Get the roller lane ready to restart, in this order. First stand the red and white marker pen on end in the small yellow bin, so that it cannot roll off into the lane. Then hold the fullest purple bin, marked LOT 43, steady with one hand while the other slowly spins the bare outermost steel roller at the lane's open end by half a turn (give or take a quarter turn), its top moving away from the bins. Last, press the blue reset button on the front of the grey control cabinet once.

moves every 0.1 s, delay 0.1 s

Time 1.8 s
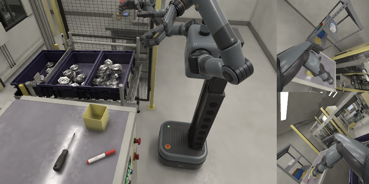C543 R485609555490510401401486509096t517487622i529606624m506607625r482607621e562680628 L502576417403525496487461591096t517513622i529394624m506393625r482393621e595613401

hold
Lm500502500
Lm500519499r501511502
Lm500544486r504542495
Li500501500m500556464r505564468
Lm500544457r504554450
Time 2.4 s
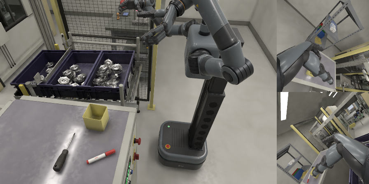C543 R485609555490510401401486509096t517487622i529606624m506607625r482607621e562680628 L502576417403525496486461591087t517513622i529394624m506425618r484420621e595613401

Lm500520467r501527455
hold
Lm500502493r500501492
Lm500501496r500499495
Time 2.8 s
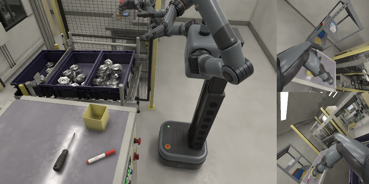C543 R485609555490510401401486509096t517487622i529606624m506607625r482607621e562680628 L502576417403525496486461591071t517513622i529395624m506456579r487461571e595613401

Lm500500497r500499496
L498501501501501500500
L496502504502503499500
L493504506504505498500e496499500
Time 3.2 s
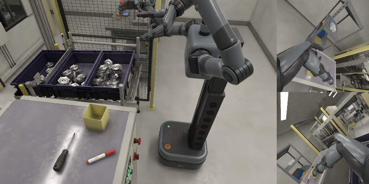C543 R485609555490510401401486509096t517487622i529606624m506607625r482607621e562680628 L501577418403526498488460591071t517513622i529395624m506456575r487460567e594613400

L490505508506506498500e496498500
L488506511507508497500e493499499
L486507513509509497500e491499498
L484508515511511497500e490500498
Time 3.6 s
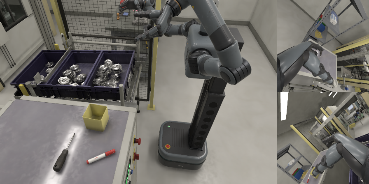C543 R485609555490510401401486509096t517487622i529606624m506607625r482607621e562680628 L496580423405529512496451587071t517513622i529395624m506456575r487460567e592612400

L483508517513512496500e489500498
L482507520515513496500e487500498
L482505521518514496500e486501498
L481503522520515497500e485502497
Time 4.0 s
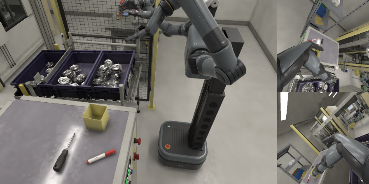C543 R485609555490510401401486509096t517487622i529606624m506607625r482607621e562680628 L489583432412530536507432573071t517513622i529395624m506456575r487460567e586612399

L481500522523515497500e484503497
L481497521526515497500e483504497
L481493520529515498500e482507496
L481487518532513499500e481508496
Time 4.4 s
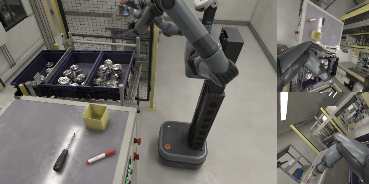C543 R485609555489510401401486509096t517487622i529606624m506607625r482607621e562680628 L482582442422517561515412545071t517513622i529395624m506456575r487460567e580613398

L481481515535512498500e480509497
L481475512540510498500e479511496
L482469508545508497500e478515495
L485462505550508494500e478518496
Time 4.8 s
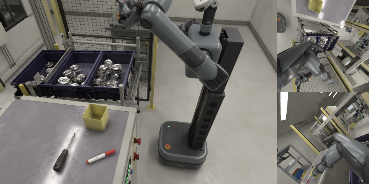C543 R485609555489510401401486509096t517487622i529606624m506607625r482607621e562680628 L474570449434476571513403479071t517513622i529395624m506456575r487460567e569619396

L488458500557508489500e479521496
L494454493564510483500e481526495
L500454482568513478500e483531494
L506456467570517475500e486536494
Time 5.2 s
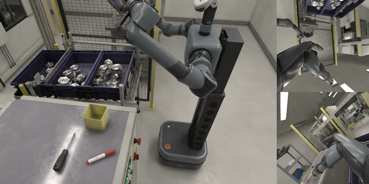C543 R485609555490510401401486509096t517487622i529606624m506607625r482607621e562680628 L471549444429441539485459410071t517513622i529395623m506456575r487460567e561629394

L507465449569519475500e491538494
L503479433566519476500e494539495
L498497421562518477500e500539495
L494516417558516477500e504540495
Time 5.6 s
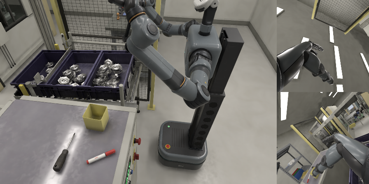C543 R485609555490510401401486509096t517487622i529606624m506607625r482607621e562680628 L471540416413452504464559428071t517513622i529395623m506456575r487460567e559644392

L492533419555515475500e508541497
L493548428550516474500e512539498
L496560440545517472500e514538500
L502567451542518472500e516536501
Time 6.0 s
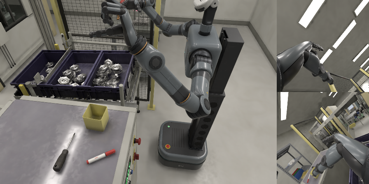C543 R485609555490510401401486509096t517487622i529606624m506607625r482607621e562680628 L467561383401489504489599499071t517513622i529395623m506456575r487460567e565660391

L508572468537519472500e521534502
L514574480531519471500e525530503
L517574491521518471500e526523503
L514577499509516471500
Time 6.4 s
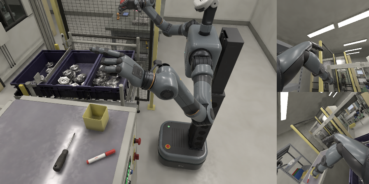C543 R485609555490510401401486509096t517487622i529606624m506607625r482607621e562680628 L471590374407519531530587538071t517513622i529395623m506456575r487460567e572671392

L506580501494514471500
L495577499481513475500
L487569496474512481500e493495499
L484560493472511485500e487493499
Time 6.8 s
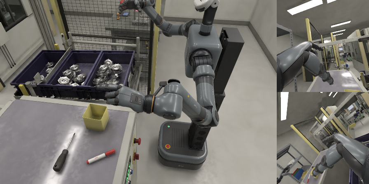C543 R486609555490510401401486509096t517487622i529606624m506607625r482607621e562680628 L473625373429556541567572518071t517513622i529395623m506456575r487460567e579676392

L485552491472510488500e487491498
L487547489472510490500e488490498
L490542488473511492500e487489498
L493539488475511493500e489491499
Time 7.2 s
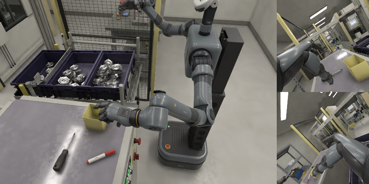C543 R485609555489510401401486509096t517487622i529606624m506607625r482607621e562680628 L466651368447582520578557474071t517513622i529395623m506456575r487460567e572672392

L496536488477511493500e491491499
L498532488478512494500e492491499
L500528487480512494500e491492500
L501525488482512495500e491491499
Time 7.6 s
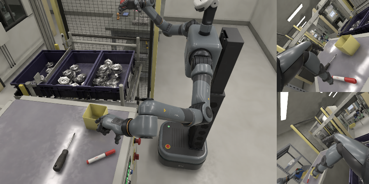C543 R485609555490510401401486509096t517487622i529606624m506607625r482607621e562680628 L465666362457590499575536445071t517513622i529395623m506456575r487460567e568668392

L503522489485511495500e494493500
L504520489487510496500
L504516490488510496500
L505514491489509496500
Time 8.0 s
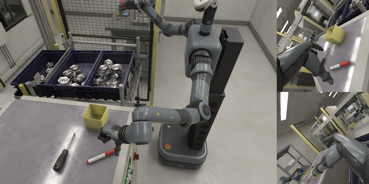C543 R485609555490510401401486509096t517487622i529606624m506607625r482607621e562680628 L467676357461591487566518427071t517513622i529395623m506456575r487460567e565665392

L505511492491508497500
L504509493493507498500
L503507494494506498500
L503506496496504498500
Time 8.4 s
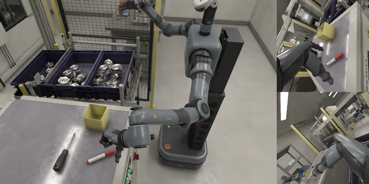C543 R485609555490510401401486509096t517487622i529606624m506607625r482607621e562680628 L468680353463591480558506419071t517513622i529395623m506456575r487460567e564663392

L502503497497502499500
L501501499
hold
L500500500500501500500
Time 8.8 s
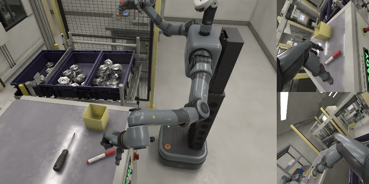C543 R485609555490510401401486509096t517487622i529606624m506607625r482607621e562680628 L469681353463590479556504417071t517513622i529395623m506456575r487460567e564663392

hold
hold
L499503504t500497501i499508502
L498508508t500492502i499514502
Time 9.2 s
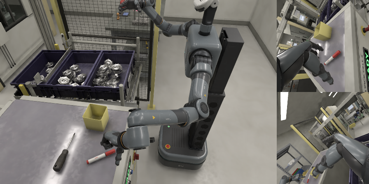C543 R485609555490510401401486509096t517487622i529606624m506607625r482607621e562680628 L469681353463590479556504417070t517513622i529396624m506456575r487460567e564663392

L496514512t500488502i499516499
L494519516500501500500t500490501i499511495
L494520516t500490498i499510489
L495520513500501499500t500490493i499511486
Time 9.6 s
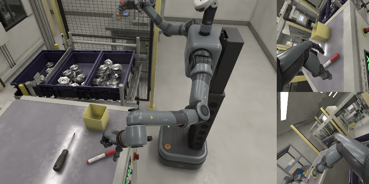C543 R485609555490510401401486509096t517487622i529606624m506607625r482607621e562680628 L467689359463590479555503417048t517500624i527415620m506456575r487460567e566669392

L497518510t500489488i499511489
L498516506t500488486i500505494
L499516503t500490489i500503498
L500516501t500498500i500503499
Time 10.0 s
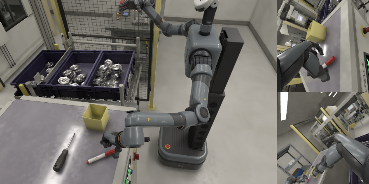C543 R485609555490510401401486509096t517487622i529606624m506607625r482607621e562680628 L465696362463591480555503416028t517485610i527425609m506456575r487460567e567673393

L500514500t500495502i499510497m500500498r500500498
L500512500t500497498i500502499m500500499r500499500
L500508500t501488494i500506498m500500498r500500498
L500505500t501482491i499510496m500500497r500500497
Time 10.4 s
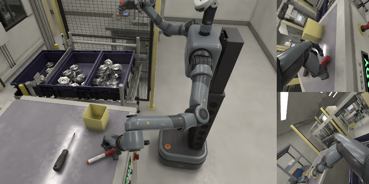C543 R485609555490510401401486509096t517487622i529606624m506607625r482607621e562680628 L465702362463591480554503416019t517479608i526430607m506456574r487460566e567675394

Lt500501500i500497502m500500501r500500501
Lt499507502r500500502
Lt499511503
hold
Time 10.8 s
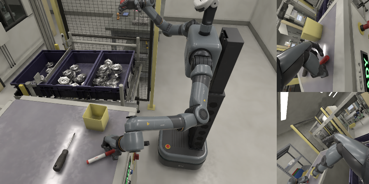C543 R485609555490510401401486509096t517487622i529606624m506607625r482607621e562680628 L465702362463591479555503416018t517478608i526429609m506456574r487460566e567675394

L501500501
L501502501
L500504500
L500505500
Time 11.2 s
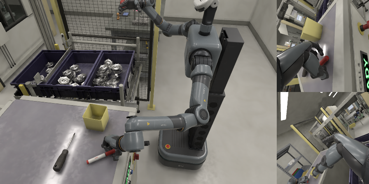C543 R485609555490510401401486509096t517487622i529606624m506607625r482607621e562680628 L466703362463591479555503416022t517480608i526428609m506456575r487460567e567676394

L500505500
L500505500500501501500
L500505500
L500505500
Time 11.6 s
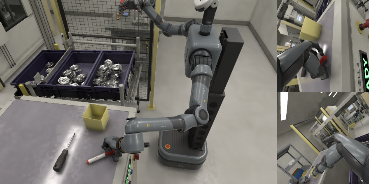C543 R485609555490510401401486509096t517487622i529606624m506607625r482607621e562680628 L465705362462590480554504416022t517480608i526428609m506456575r487460567e567677395

L500499500i500499500
L501499500
hold
hold
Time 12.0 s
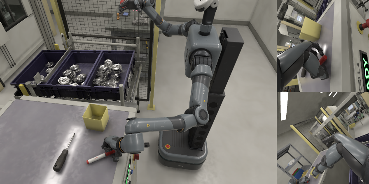C543 R485609555490510401401486509096t517487622i529606624m506607625r482607621e562680628 L465705363462590480554504416022t517480608i526427609m506456575r487460567e567677395

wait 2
Lt500495500i499504500
hold
L500500500i499505500
Li499505500
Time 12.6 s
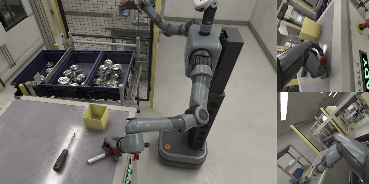C543 R485609555490510401401486509096t517487622i529606624m506607625r482607621e562680628 L465705363462590480554504416017t517477608i526430609m506456575r487460567e567677395

L500500500t500499500i499505500
Lt500499500i499505500
Lt500497500i499505500
Lt500496500i499505500
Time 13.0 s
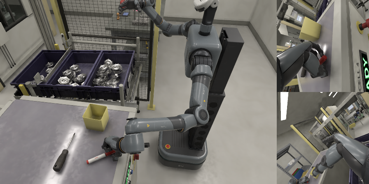C543 R485609555490510401401486509096t517487622i529606624m506607625r482607621e562680628 L465705362462590480554504416013t517475608i526436609m506456575r487460567e567677395

Lt500496500i499505500
Lt500498500i500502500
Lt501499499i500502499m500500499r500500499
L500501500t501496497i500504497m500500497r500500497
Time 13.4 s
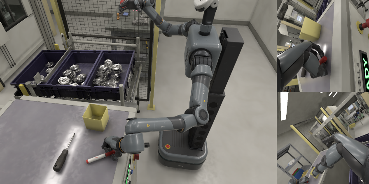C543 R485609555490510401401486509096t517487622i529606624m506607625r482607621e562680628 L465705363462590480554504416008t517472608i525440609m506456575r487460567e567677395

L500502500t501493497i499507496
L500502500m500500497r500500497
Lt501493498i499508497m500500497r500500497
Lm500500497r500500497
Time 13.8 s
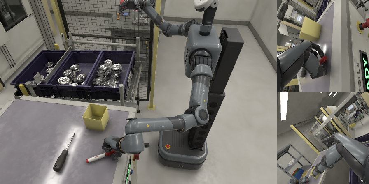C543 R485609555490510401401486509096t517487622i529606624m506607625r482607621e562680628 L465705363462590480554504416006t517471607i525440608m506456571r487460563e567677395

Lm500500497r500500497
Lm500500497r500500497
hold
Lm500500497r500499497
hold
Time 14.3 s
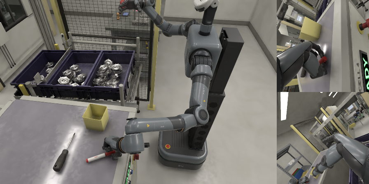C543 R485609555490510401401486509096t517487622i529606624m506607625r482607621e562680628 L465705363462590480554504416006t516471608i525441609m506456566r487459558e567677395

hold
L500497499m500499498r500499499
L501491499500500499500
L500480500502499498500
L499471501505497497500
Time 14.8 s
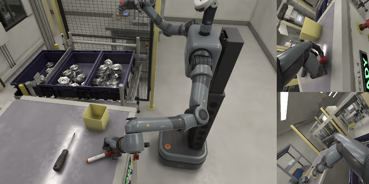C543 R485609555490510401401486509096t517487622i529606624m506607625r482607621e562680628 L466703362463591480554504416007t516471608i525441609m506455564r487458557e566675394

L499465502509494494500
L498463503512492492500
L497463503513492491500
L497464502513492491500
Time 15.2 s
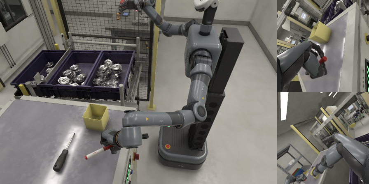C543 R485609555490510401401486509096t517487622i529606624m506607625r482607621e562680628 L465688364474596491562510422007t516471608i525441609m506455564r487458557e559665393

L498466502514492491500
L498469503514491491500
L497473506513491491500
L496475508513492491500
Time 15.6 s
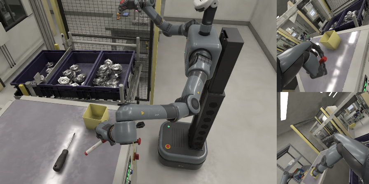C543 R485609555489510401401486509096t517487622i529606624m506607625r482607621e562680628 L464675365486599507572515432007t516471608i525441609m506455564r487458557e552657395

L495477511514492491500
L494479514514491491500
L493481517513491490500
L493482519513492490500
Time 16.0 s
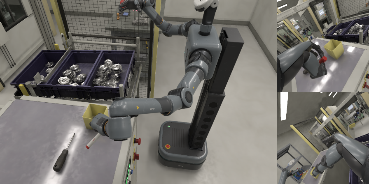C543 R485609555489510401401486509096t517487622i529606624m506607625r482607621e562680628 L462664372499596529583516447007t516471608i525441609m506455564r487458557e542648399

L492483522514492491500
L491485525514492491500
L490487528513492491500
L489489530513492491500
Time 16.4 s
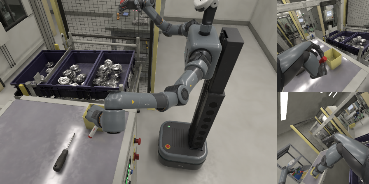C543 R485609555490510401401486509096t517487622i529606624m506607625r482607621e562680628 L459656383508587548591513461007t516471608i525441609m506455564r487458557e540649401

L488490533514491491500e504513498
L488491535514491491500e506514497
L488494535514492491500
L489495533514492491500
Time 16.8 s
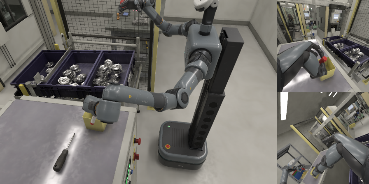C543 R485609555490510401401486509096t517487622i529606624m506607625r482607621e562680628 L455652396512576564596507473007t516471608i525441609m506455564r487458557e541653400

L490495529512492492500
L491496525511493493500
L494497517508495496500
L497498510505497498500
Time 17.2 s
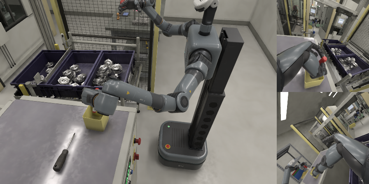C543 R485609555490510401401486509096t517487622i529606624m506607625r482607621e562680628 L450649411513560579599498486007t516471608i525441609m506455564r487458557e542660400

L499499505
hold
L500500500500500500500
hold
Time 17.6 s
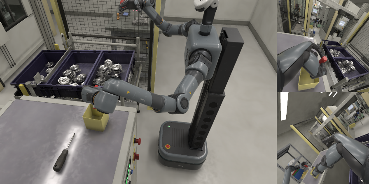C543 R485609555490510401401486509096t517487622i529606624m506607625r482607621e562680628 L449649413512558581599497487007t516471608i525441609m506455564r487458557e543661400

L500501500
L502505499
L504512499
L505521499
L506529501
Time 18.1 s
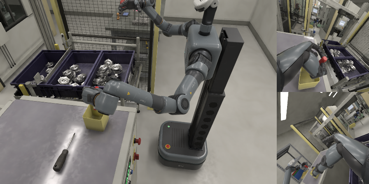C543 R485609555490510401401486509096t517487622i529606624m506607625r482607621e562680628 L450652412512558581599497487007t516471608i525441609m506455564r487458557e544662400

L506534503500501500500
L506535503
L506532503
L505527503
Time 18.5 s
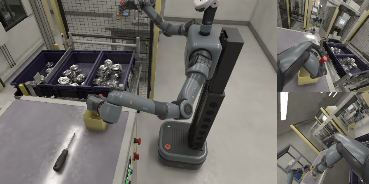C543 R485609555490510401401486509096t517487622i529606624m506607625r482607621e562680628 L453667413512558581599497487007t516471608i525441609m506455564r487458557e551673399

L504519503
L502512502e506503499
hold
hold
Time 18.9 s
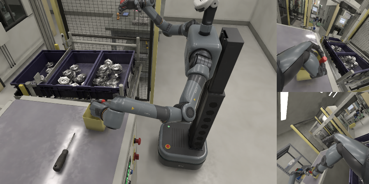C543 R485609555490510401401486509096t517487622i529606624m506607625r482607621e562680628 L454675414512558581599497487007t516471608i525441609m506455564r487458557e553675399

hold
L500501500
L500503500
L501504500
L501504500
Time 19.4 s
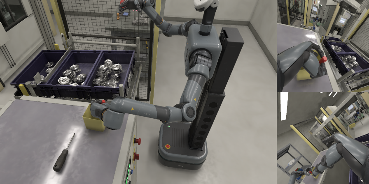C543 R485609555490510401401486509096t517487622i529606624m506607625r482607621e562680628 L454676414513558581599497487007t516471608i525441609m506455564r487458557e553675399

L500504500t503493498i499508496r500499500
L500505500
L500505500499500500500
L500504500
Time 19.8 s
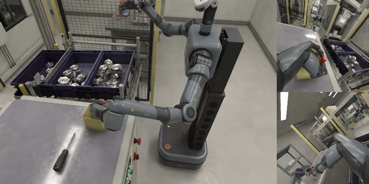C543 R485609555490510401401486509096t517487622i529606624m506607625r482607621e562680628 L455678414513558581599497487007t517471608i525441609m506455564r486457557e553676399

L500500500500500500500
hold
hold
hold
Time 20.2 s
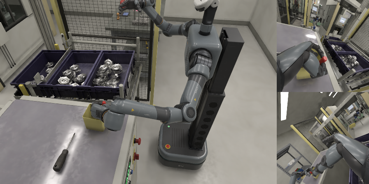C543 R485609555490510401401486509096t517487622i529606624m506607625r482607621e562680628 L455678414512558581599497487007t517471608i525441609m506455564r486457557e553676399

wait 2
L500500500t501495498i500505497
Lt500499500i500501500
Lt500501500i500499500
Lt500502500i500499500
Lt500502500i500498500
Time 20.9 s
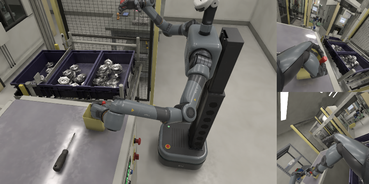C543 R485609555490510401401486509096t517487622i529606624m506607625r482607621e562680628 L455678414512558581599497487008t517472608i525439609m506455564r486457557e553676399

Lt500503500i500498500
Lt500507500i501491500m500501503r500501502
Lt500506500m500501506r500502506
Lt500502500m500502507r500503507
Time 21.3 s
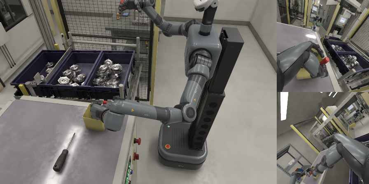C543 R485609555490510401401486509096t517487622i529606624m506607625r482607621e562680628 L454678414513558581599497487018t517479608i526432609m506456566r487458559e553676399

Li500498500m500501507r500502506
Lm500500505r500500504
Lr500500503
Lm500499502
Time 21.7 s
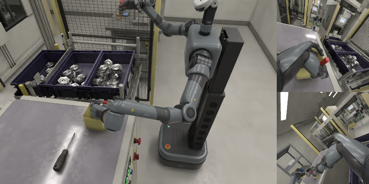C543 R485609555490510401401486509096t517487622i529606624m506607625r482607621e562680628 L454678414513558581599497487018t517478608i526430609m506456574r487460566e553676399

Lm500500501
hold
R500501501t500503501i500497501m500496500r500496500 L500498500
R500504502502501500500t500509502i499491501m500491500r501491500 L500494500
R501509504504501500500t500511502i499489501m500488500r501488500 L500488500
R502516507507502501500t500511501i499488500m500488500r501489500 L501478499499501501500
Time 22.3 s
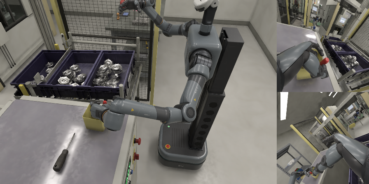C543 R485610555489511401401486509096t517490623i529602625m506603625r482603621e563680628 L454677414513558581599497487018t517478608i526430609m506456575r487460566e553676399

R502522510509502501500t500511500i499489500m500488500r501488500 L500470500497502503500
R501525511510503501500t500510500i499488500m500488500r501488500 L499467503495504506500
R501526512511503501500t500510500i499488500m500488500r501488500 L497471512493506509500
R501526512511503501500t500510500i499490500m500489500r501489500 L495487530492506509500
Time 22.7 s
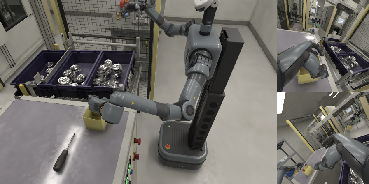C543 R486620559485523404402483511066t517504624i527587625m506588625r484588621e568681630 L454665414512562578599502483018t517478608i526430609m506456575r487460566e551671398

R501526511511503501500t500509500i500495500m500495500r500495500 L493502545492506509500
R501527511511503500500t500499500i500499500m500499500r500496500 L493512551492506509500
R501527511511503500500t500508499i499493499m500496499 L494514551492506509500
R501526511511503501500t500501500i500499500m500498500r500499500 L495515551492506509500e499511505
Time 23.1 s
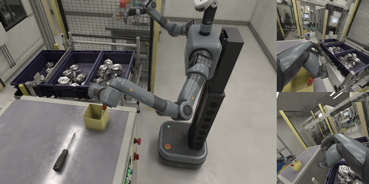C543 R486632565481539410403480512048t517514624i526578625m506579625r485578621e576682632 L452664431510573568596512473018t517478608i526430609m506456575r487460566e549673400

R502525511511503501500t500504500 L497515551492507509500e499509505
R502526511511503501500 L501516550492507509500
R501526510511503501500i500501500 L504516550492506510500
R501526510511503501500 L508518550492506510500
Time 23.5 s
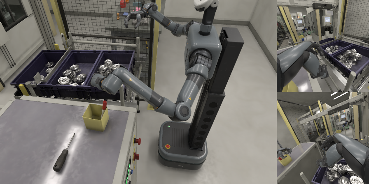C543 R486644570476552418404477513044t517516624i526577625m506577625r485577621e583683634 L450671453506582558590521462018t517478608i526430609m506456575r487460566e548678403

R502526510511503501500 L511518549492506509500
R502526511511503501500 L515518547493506509500
R501526511511503501500e514502501 L518519546493506509500
R501526510511503500500e512502500 L521520545492506509500
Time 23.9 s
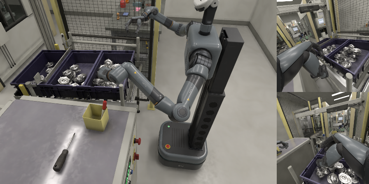C543 R487657575471566431405473514043t517517624i526577625m506577625r485577621e592684635 L456680477497589546581529449018t517478608i526430609m506456575r487460566e549684405

R501526510511503500500 L523519544493506509500
R501526510511503501500 L525520542493506508500
R502526510511503501500 L526522540493506508500
R502526510511503501500 L527525539493506509500
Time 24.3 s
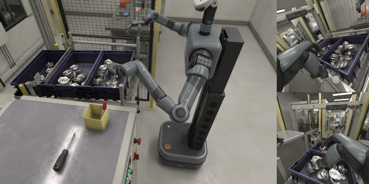C543 R487669580468576444406470513043t517517624i526577625m506577625r485577621e598684635 L466689495489593536572533439018t517478608i526430609m506456575r487460566e551688407

R502527509511503501500 L528528536493506509500
R501527510511503501500 L528532533492506508500
R501526510511503501500 L528536529493504506500
R501526509510503501500 L527539523496499504500
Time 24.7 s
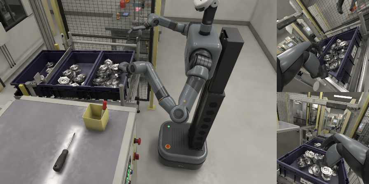C543 R488682586464584459407466512043t517517624i526577625m506577625r485577621e604683636 L478701510479594527562534429018t517478608i526430609m506456575r487460566e553695412

R501527509511503500500e509502499 L527542518499495501500
R501527510511503501500 L526545512500494500500
R501526510511503501500 L524547507499494500500
R502527509511503501500 L523548505499494500500
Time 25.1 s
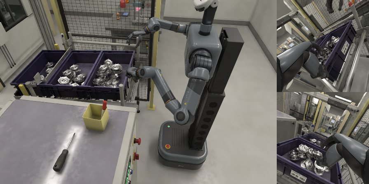C543 R488694591462589475408463511043t517517624i526577625m506577625r485577621e608684635 L490720517476594524566534433018t517478608i526430609m506456575r487460566e567707418

R501527509511503501500 L521549503500494500500
R501527510511503501500 L517550503500494500500
R501526510510503501500 L512549502500494500500
R501524508509503501500e505510494 L508545501500495500500
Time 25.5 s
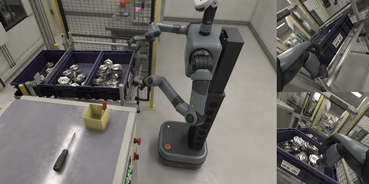C543 R488704595460591490408461509043t517517624i526577625m506577625r485577621e610684634 L497739519475594521572533439018t517478608i526430609m506456575r487460566e580712423

R500520506508502500500e503510494 L505539501499496500500
R500513505506502500500e502506496 L502526500
R500508503503501500500 L500515500500498500500
hold
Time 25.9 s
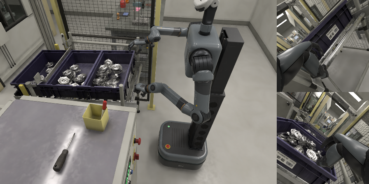C543 R489714599459591503409459507043t517517624i526577625m506577625r485577621e612688632 L499756519473595519575533443018t517478608i526430609m506456575r487460566e590716430

hold
hold
hold
Lt501499500i500499500
Lt517490503i501487506m500499510r500500503
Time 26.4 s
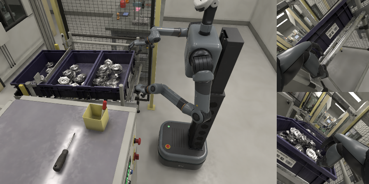C543 R489714599460591503409460507043t517517624i526577625m506577625r485577621e612688632 L499757519473595519576533444018t517478608i526430609m506456575r487460566e590716430

Lt539471499i504460506m500483537r500498522
Lt548452487i505444498m500436549r498466550
Lt534440471i506444484m500402524r493414540
Lt507444465i503469486m500407491r491398507
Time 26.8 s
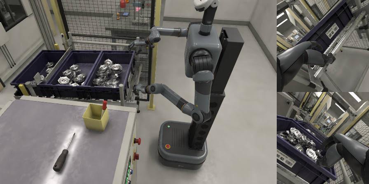C543 R489714599460591503409460507043t517517624i526577625m506577625r485577621e612688632 L499757519473595519576533444025t563445605i530384614m506423623r487448604e590716430

Lt491463476i501487490
Li501495494m500489492r498478487
Lt492497501i500501501m500514510r500501501
Lt493508511i499510509m500561521r503533518
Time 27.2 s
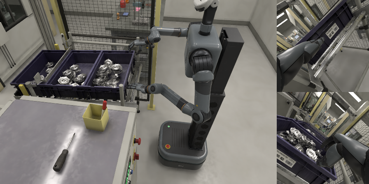C543 R489714599460591503409460507043t517517624i526577625m506577625r485577621e612688632 L499757519473594519576533444024t561399576i533361600m506356610r479362603e590716430

Lt488516516i497524519m500598490r508581506
Lt479520516i498522515m500590450r508597465
Lt482515509r505568441
Lt487509504i499510505
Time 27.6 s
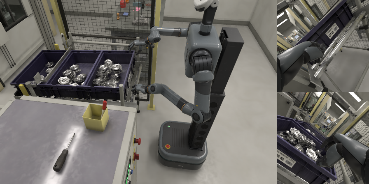C543 R489714599460591503409460507043t517517624i526577625m506577625r485577621e612688632 L499757519473595519576533444000t545415592i530383617m506457589r487455596e590716430

Lt495505502
Lt497503502m500500494
R500502500 L500501500m500499495
R499507501 L497504500t499501500r500500499
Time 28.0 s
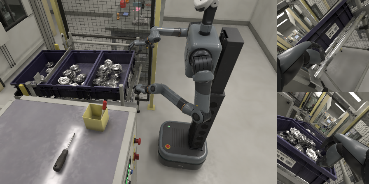C543 R489714599460591503409459507043t517517624i526577625m506577625r485577621e612688632 L499757519473595519576533444000t536423595i530390621m506460566r487463560e591716430

R497515503 L494507501
R495524505 L491510502
R494529506t500505500i500496500m500496500r500496500 L490513502
R495527504t500506500i500495500m500495500r500495500 L491514502
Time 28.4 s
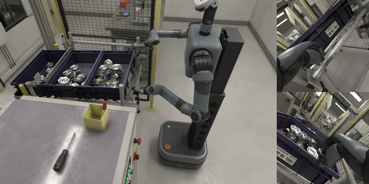C543 R487724601460592503409460507042t517517624i526576625m506576625r485577621e612690631 L495761520474595519576533444000t536423595i530390621m506460565r487463559e588717432

R496523503501501501500m500495500r500495500 L494513501
R497519501t500501499i500499500m500499500r500495500e500511492 L497511500
R498515500500500500500t500510498i500495499m500497499e500509494 L499509500
R498510500t500502500i500497500m500498500r500498500 L500507500
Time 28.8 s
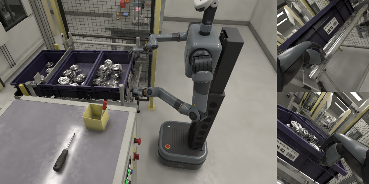C543 R485733602459591504409459507032t517523623i526572625m506572624r485570621e611694628 L494766520473595519576533444000t536423595i530390621m506460565r487463559e587718435

R499506500t500508498i500495499m500497499 L500504500
Rt500497501i500501501m500500501
R500501500i500501500m500499500 L500500499
R500500500
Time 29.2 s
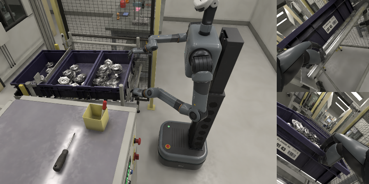C543 R485734602459591504409459507027t517526623i526570625m506570625r485570621e611695627 L494767520473595519576533444000t536423595i530390621m506460565r487463559e587718435

hold
Rt500504500i500496500m500496500r500496500
Rt500506499m500495500r500495500
Rr500495500
Rt500505500i500496500m500495500r500494500
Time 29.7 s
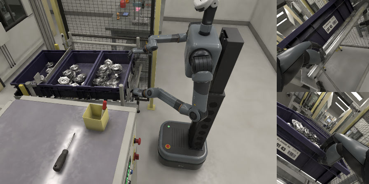C543 R485734602459591504409459507021t517528623i525567624m506566624r486566621e611695627 L494767520473595519576533444000t536423595i530390621m506460565r487463559e588718435

Ri500496500m500495500r500494500
Ri500496500r500494500
Rt500504500i500496500m500495500r501494500
Rt500504500i500496500m500495500r501494500
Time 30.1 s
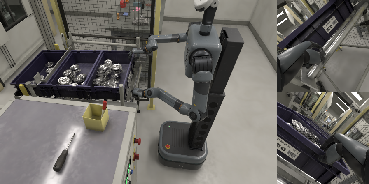C543 R485734602459591504409459507013t517532624i525562624m506561624r486559621e611695627 L494767520473595519576533444000t536423595i530390621m506460565r487463559e588718435

Rt500505500i500496500m500495500r501494500
Rt500499500i500495500m500495500r500499499
Ri500497500m500500499
Rt500506498i500499499m500499499r500497499
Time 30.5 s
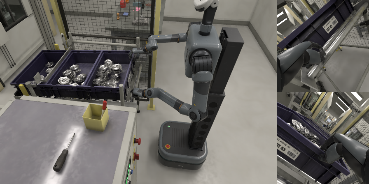C543 R485734602459591504409459507008t517533624i525558625m506557625r487557621e611695627 L494767520473595519576533444000t536423595i530390621m506460565r487463559e588718435

Rt501511497i500497498m500498498r500498499
Rt501514496i500496498m500497499
Rt501512497m500496499r500497499
Ri500495499r500497499
Rt501510497
Rm500496498
Ri500495498
L501501500
L502502500
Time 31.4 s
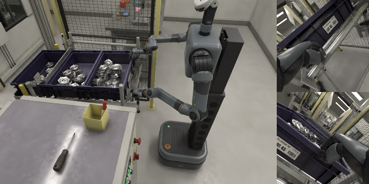C543 R485734602460591504409459507006t517535624i525558625m506557625r487557622e611695627 L494767520473595519576533444000t536423595i530390621m506460565r487463559e588718435

L502503500500501499500
L503503500
L503503499
L503504499
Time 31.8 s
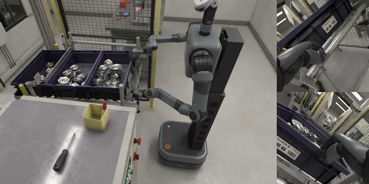C543 R485734602460591504409459507006t517535624i525558624m506557625r487557621e611695627 L495769520474595519576532443000t536423595i530390621m506460565r487463559e588718435

L503504500
L503503500
L503503500
L503504499501500500500i500500499
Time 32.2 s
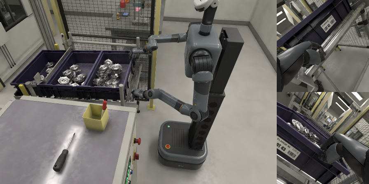C543 R485734602460591504409459507006t517535624i525558624m506557625r487557621e611695627 L496770520474595519576532443000t536423595i530389621m506460565r487463559e589718435

L500500500500500500500
Li500502501
hold
Li500502501
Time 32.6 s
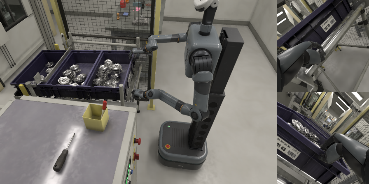C543 R485734602460591504409459507006t517535624i525558624m506557625r487557621e611695627 L496770520474595519576532444000t536423595i530388620m506460565r487463559e589718435

Li500503501
hold
Li500503501
hold
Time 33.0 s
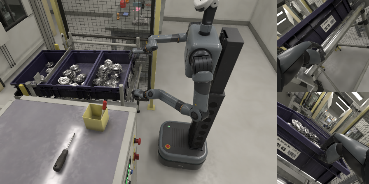C543 R485734602460591504409459507006t517535624i525558624m506557625r487557621e611695627 L496770520474595519576532444000t536423595i530389620m506460565r487463559e589718435

L501500500
L502500499i500503501
L503500499
L503500499
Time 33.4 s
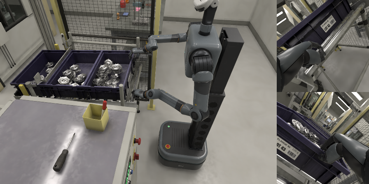C543 R485734602460591504409459507006t517535624i525558624m506557625r487557621e611695627 L496770520474595519576532444000t536423595i530389620m506460565r487463559e590718435

L504501500
L505501499
L505502499i500504502
L505502499500500499500i500505502
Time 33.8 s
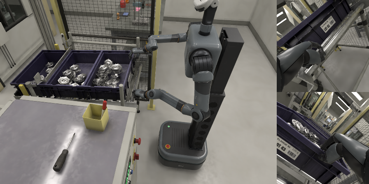C543 R485734602460591504409459507006t517535624i525558624m506557625r487557621e611695627 L498770520474594520576533444000t536423595i530389620m506460565r487463559e592718435

L505503500
L505504500i499506502
L505504499
L505505499
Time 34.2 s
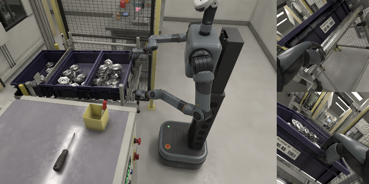C543 R485734602460591504409459507006t517535624i525559624m506557625r487557621e611695627 L500770519474594521576533444000t536423595i530389620m506460565r487463559e594718435

L505505499i499506502
L505505499
L504505499
L504505499
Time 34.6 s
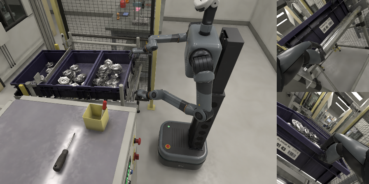C543 R485734602460591504409459507006t517535624i525559624m506557625r487557621e611695627 L502770519473594521576534444000t536423595i530390620m506460565r487463559e596718435

L504506499
L503506499
L502505499
L502502500i500499500
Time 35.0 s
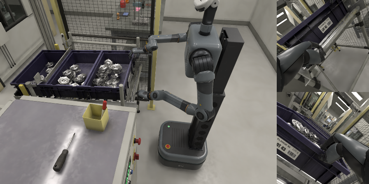C543 R485734602460591504409459507006t517535624i525559624m506557625r487557621e611695627 L504772519474594520576533444000t536423595i529394622m506460565r487463559e598717435

L503503500i500496499
L502504500
L501504499i500497499
L500503499
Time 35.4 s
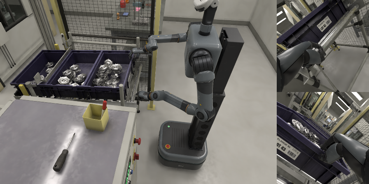C543 R485734602460591504409459507006t517535624i525559624m506557625r487557621e611695627 L504773519475595520576532444000t536423595i529392621m506460565r487463559e598717436

L500502500
hold
hold
L503499500
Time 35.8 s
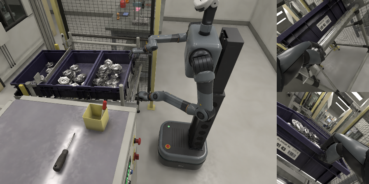C543 R485734602460591504409459507006t517535624i525559624m506557625r487557621e611695627 L504774519475595520576532444000t536423595i529391621m506460565r487463559e598718436

Rt501508498i500496499r500498499 L507498499
Rt500503500i500499500m500499500r500499500 L512498494503498499500
Rt500499500i500501500m500501500r500501500 L516496489506495498500
Rt500499500i500502500m500502500r500502500 L518496484508491496500
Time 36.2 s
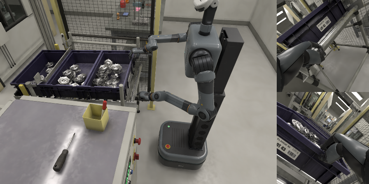C543 R485734602460591504409459507006t517535624i525559625m506557625r487557621e611695627 L507774518475595521577533445000t536423595i529390621m506460565r487463559e602717436

Rt500498500i500502500m500502500r500502500 L517494481510488494500
Rt500498500i500502500m500503500r500503500 L516494480511487494500
Rt500494500i501505500m500507500r499507500 L515495480512487494500
Rt500489500i501511500m500512500r499511499 L513497481512488494500
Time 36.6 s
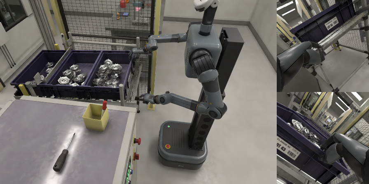C543 R485734602459591504409459507012t517532624i525561625m506560625r486560622e611695627 L515771509478592532588533466000t536423595i529390621m506460565r487463559e620710437

Rt500485500i501516500m500514500r499515499 L512497482511488494500
R500497500t500483500i502518500m500517500r498517500 L511497480511487494500
R501492500t500484500i502516500m500516500 L511497475510487495500
R501485500i501509500r499512500 L513497465507488498500
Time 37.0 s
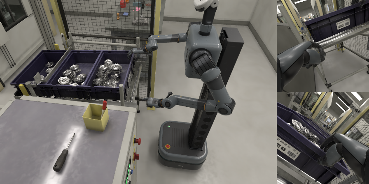C543 R485733602459591504409459507046t517516624i526579625m506578625r485577621e611694628 L520769500479587544595528489000t536423595i529390621m506460565r487463559e630704440

R502480499t500502500i500496500m500498500r500498500 L514497455503488501500
R504477498t500500499i500498500m500499500r500502500 L513498449502489502500
R507477499t500495500i500504500m500505500r499506500 L510499448502490501500
R512477498t500487500i501513500m500513500r499514500 L507500448501490501500
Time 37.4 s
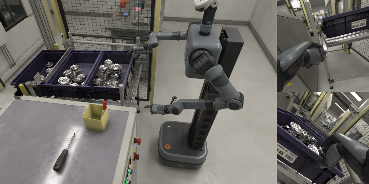C543 R486726601459591504409459507052t517512624i527581625m506581625r484581621e612691630 L525768483472585545596529505000t536423595i529390621m506460565r487463559e638697441

R517476497t500483500i502516500m500517499r498517500e514488504 L506500448501489502500
R522476497t500482498i501514500m500518499r498517500e518487503 L506500448501488502500
R524477497t500487498i501510500m500514500r499510500e520486503 L506500448502488501500
R523480497i501507499m500508500r499507499e520487501 L506501448502488501500
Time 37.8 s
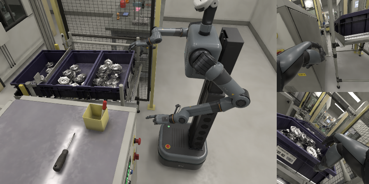C543 R493715600459591504409459507087t517495624i528598625m506599625r483600622e617686632 L528768459463583542593530521000t536423595i529390621m506460565r487463559e643691440

R519483497i500504499e517488500 L506501448501488502500
R513488498i500503499e511492499 L505501448501489502500
R507493500500500499500 L505500448502489501500
R503497500 L503500448501489501500
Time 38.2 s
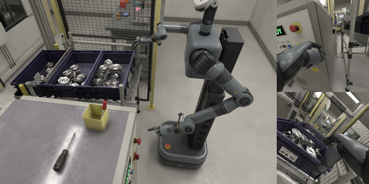C543 R502707599459591503409459507096t516487622i529605624m506607625r482606621e625681632 L530768434454581537586531539000t536423595i529390621m506460565r487463559e644688438

L502501448501489501500
L498501448501488502500
L495500448501488502500
L491501449502487501500
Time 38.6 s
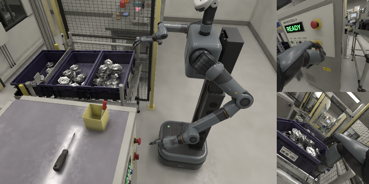C543 R502707599460591504409460507096t516487622i529606624m506607625r482606621e626680632 L530768410446578531578532554000t536423595i529390621m506460565r487463559e641690435

L486502451502487502500
L484502458505489506500
L483502465508490510500
L481503470509490512500
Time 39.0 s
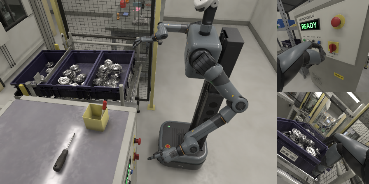C543 R502707599460591503409460507096t516487622i529606624m506607625r482606621e626680632 L525769392438574526567532567000t536423595i529390621m506460565r487463559e635695432

L479503474509491512500
L478503478509492511500
L480503482508493509500
L485502487505495506500
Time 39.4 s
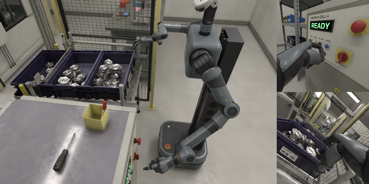C543 R502707599460591504409460507096t516487622i529606624m506607625r482606621e626680632 L515770380422556527550531581000t536423595i529390621m506460565r487463559e622704429

L490501492503497504500
L495500497501498502500
hold
L500500500
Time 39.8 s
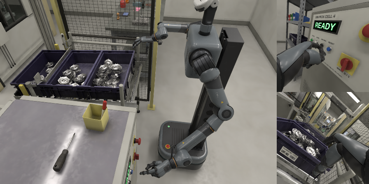C543 R502707599460591504409460507096t516487622i529606624m506607625r482606621e626680632 L511770377418551526545530584000t536423595i529390621m506460565r487463559e619706429

hold
L499500500
L497501501
L494501501
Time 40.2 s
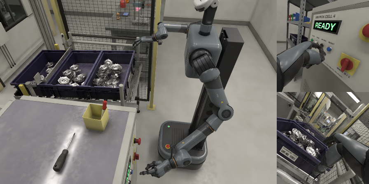C543 R502707599460591504409460507096t516487622i529606624m506607625r482606621e626680632 L510770377418551526545530584000t536423595i529390621m506460565r487463559e619706429

L491502502
L488502502
L487502502
L488502502
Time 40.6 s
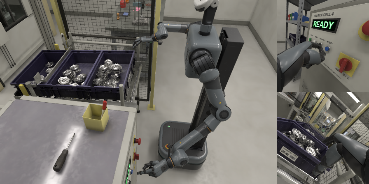C543 R502707599460591504409460507096t516487622i529606624m506607625r482606621e626680632 L505771378418551526545530584000t536423595i529390621m506460565r487463559e615708429

L491502502500500499500
L493501501
L495500501
L495500501
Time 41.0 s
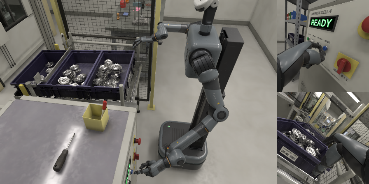C543 R502707599460591504409460507096t516487622i529606624m506607625r482606621e626680632 L502772378418552526546530584000t536423595i529390621m506460565r487463559e613709429

L494500501
L494500500
L494500501
L493500501
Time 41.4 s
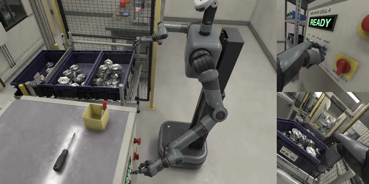C543 R502707599460591503409459507096t516487622i529606624m506607625r482606621e625680632 L500772378418551526545530584000t536423595i529391621m506460565r487463559e612710429

L493500501
Li500498499
hold
L496500502
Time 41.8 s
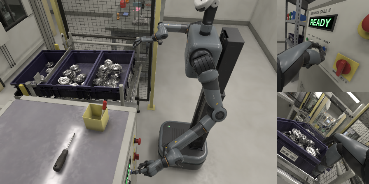C543 R503707599460591503409459507096t516487622i529606624m506607625r482606621e625680632 L500772378418551525545530584000t536423595i529392621m506460565r487463559e611711430

L501500501i500497499
L506500500
L513499499i500497499
L521499497i500498499
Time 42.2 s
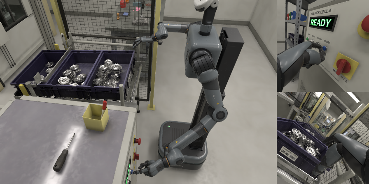C543 R502707599460591504409460507096t516487622i529606624m506607625r482606621e626680632 L501772378418551526545530584000t536423595i530389620m506460565r487463559e612710430

L529496496i500501500
L533491495e523488501
L534490494
L531491496
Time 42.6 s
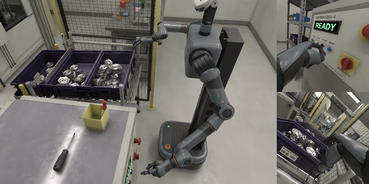C543 R502707599460591504409460507096t516487622i529606624m506607625r482606621e625680632 L516769376418552526546530584000t536423595i530390620m506460565r487463559e623704430

L524493497
L516495498
L507498499
hold
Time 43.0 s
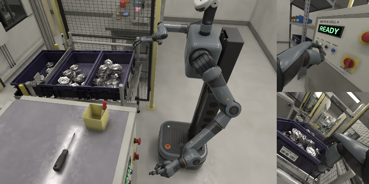C543 R502707599460591504409460507096t516487622i529606624m506607625r482606621e625680632 L524766375418552526546530584000t536423595i530390620m506460565r487463559e628701429

hold
hold
hold
hold
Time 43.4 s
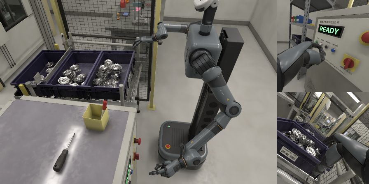C543 R502707599460591504409460507096t516487622i529606624m506607625r482606621e625680632 L524766375418552526546530584000t536423595i530390620m506460565r487463559e628701429

hold
hold
hold
hold
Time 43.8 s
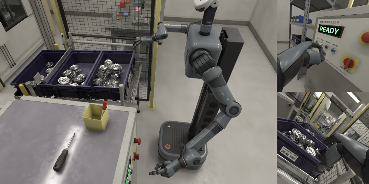C543 R502707599460591504409460507096t516487622i529606624m506607625r482606621e625680632 L524766375418552526546530584000t536423595i530390620m506460565r487463559e628701429

done
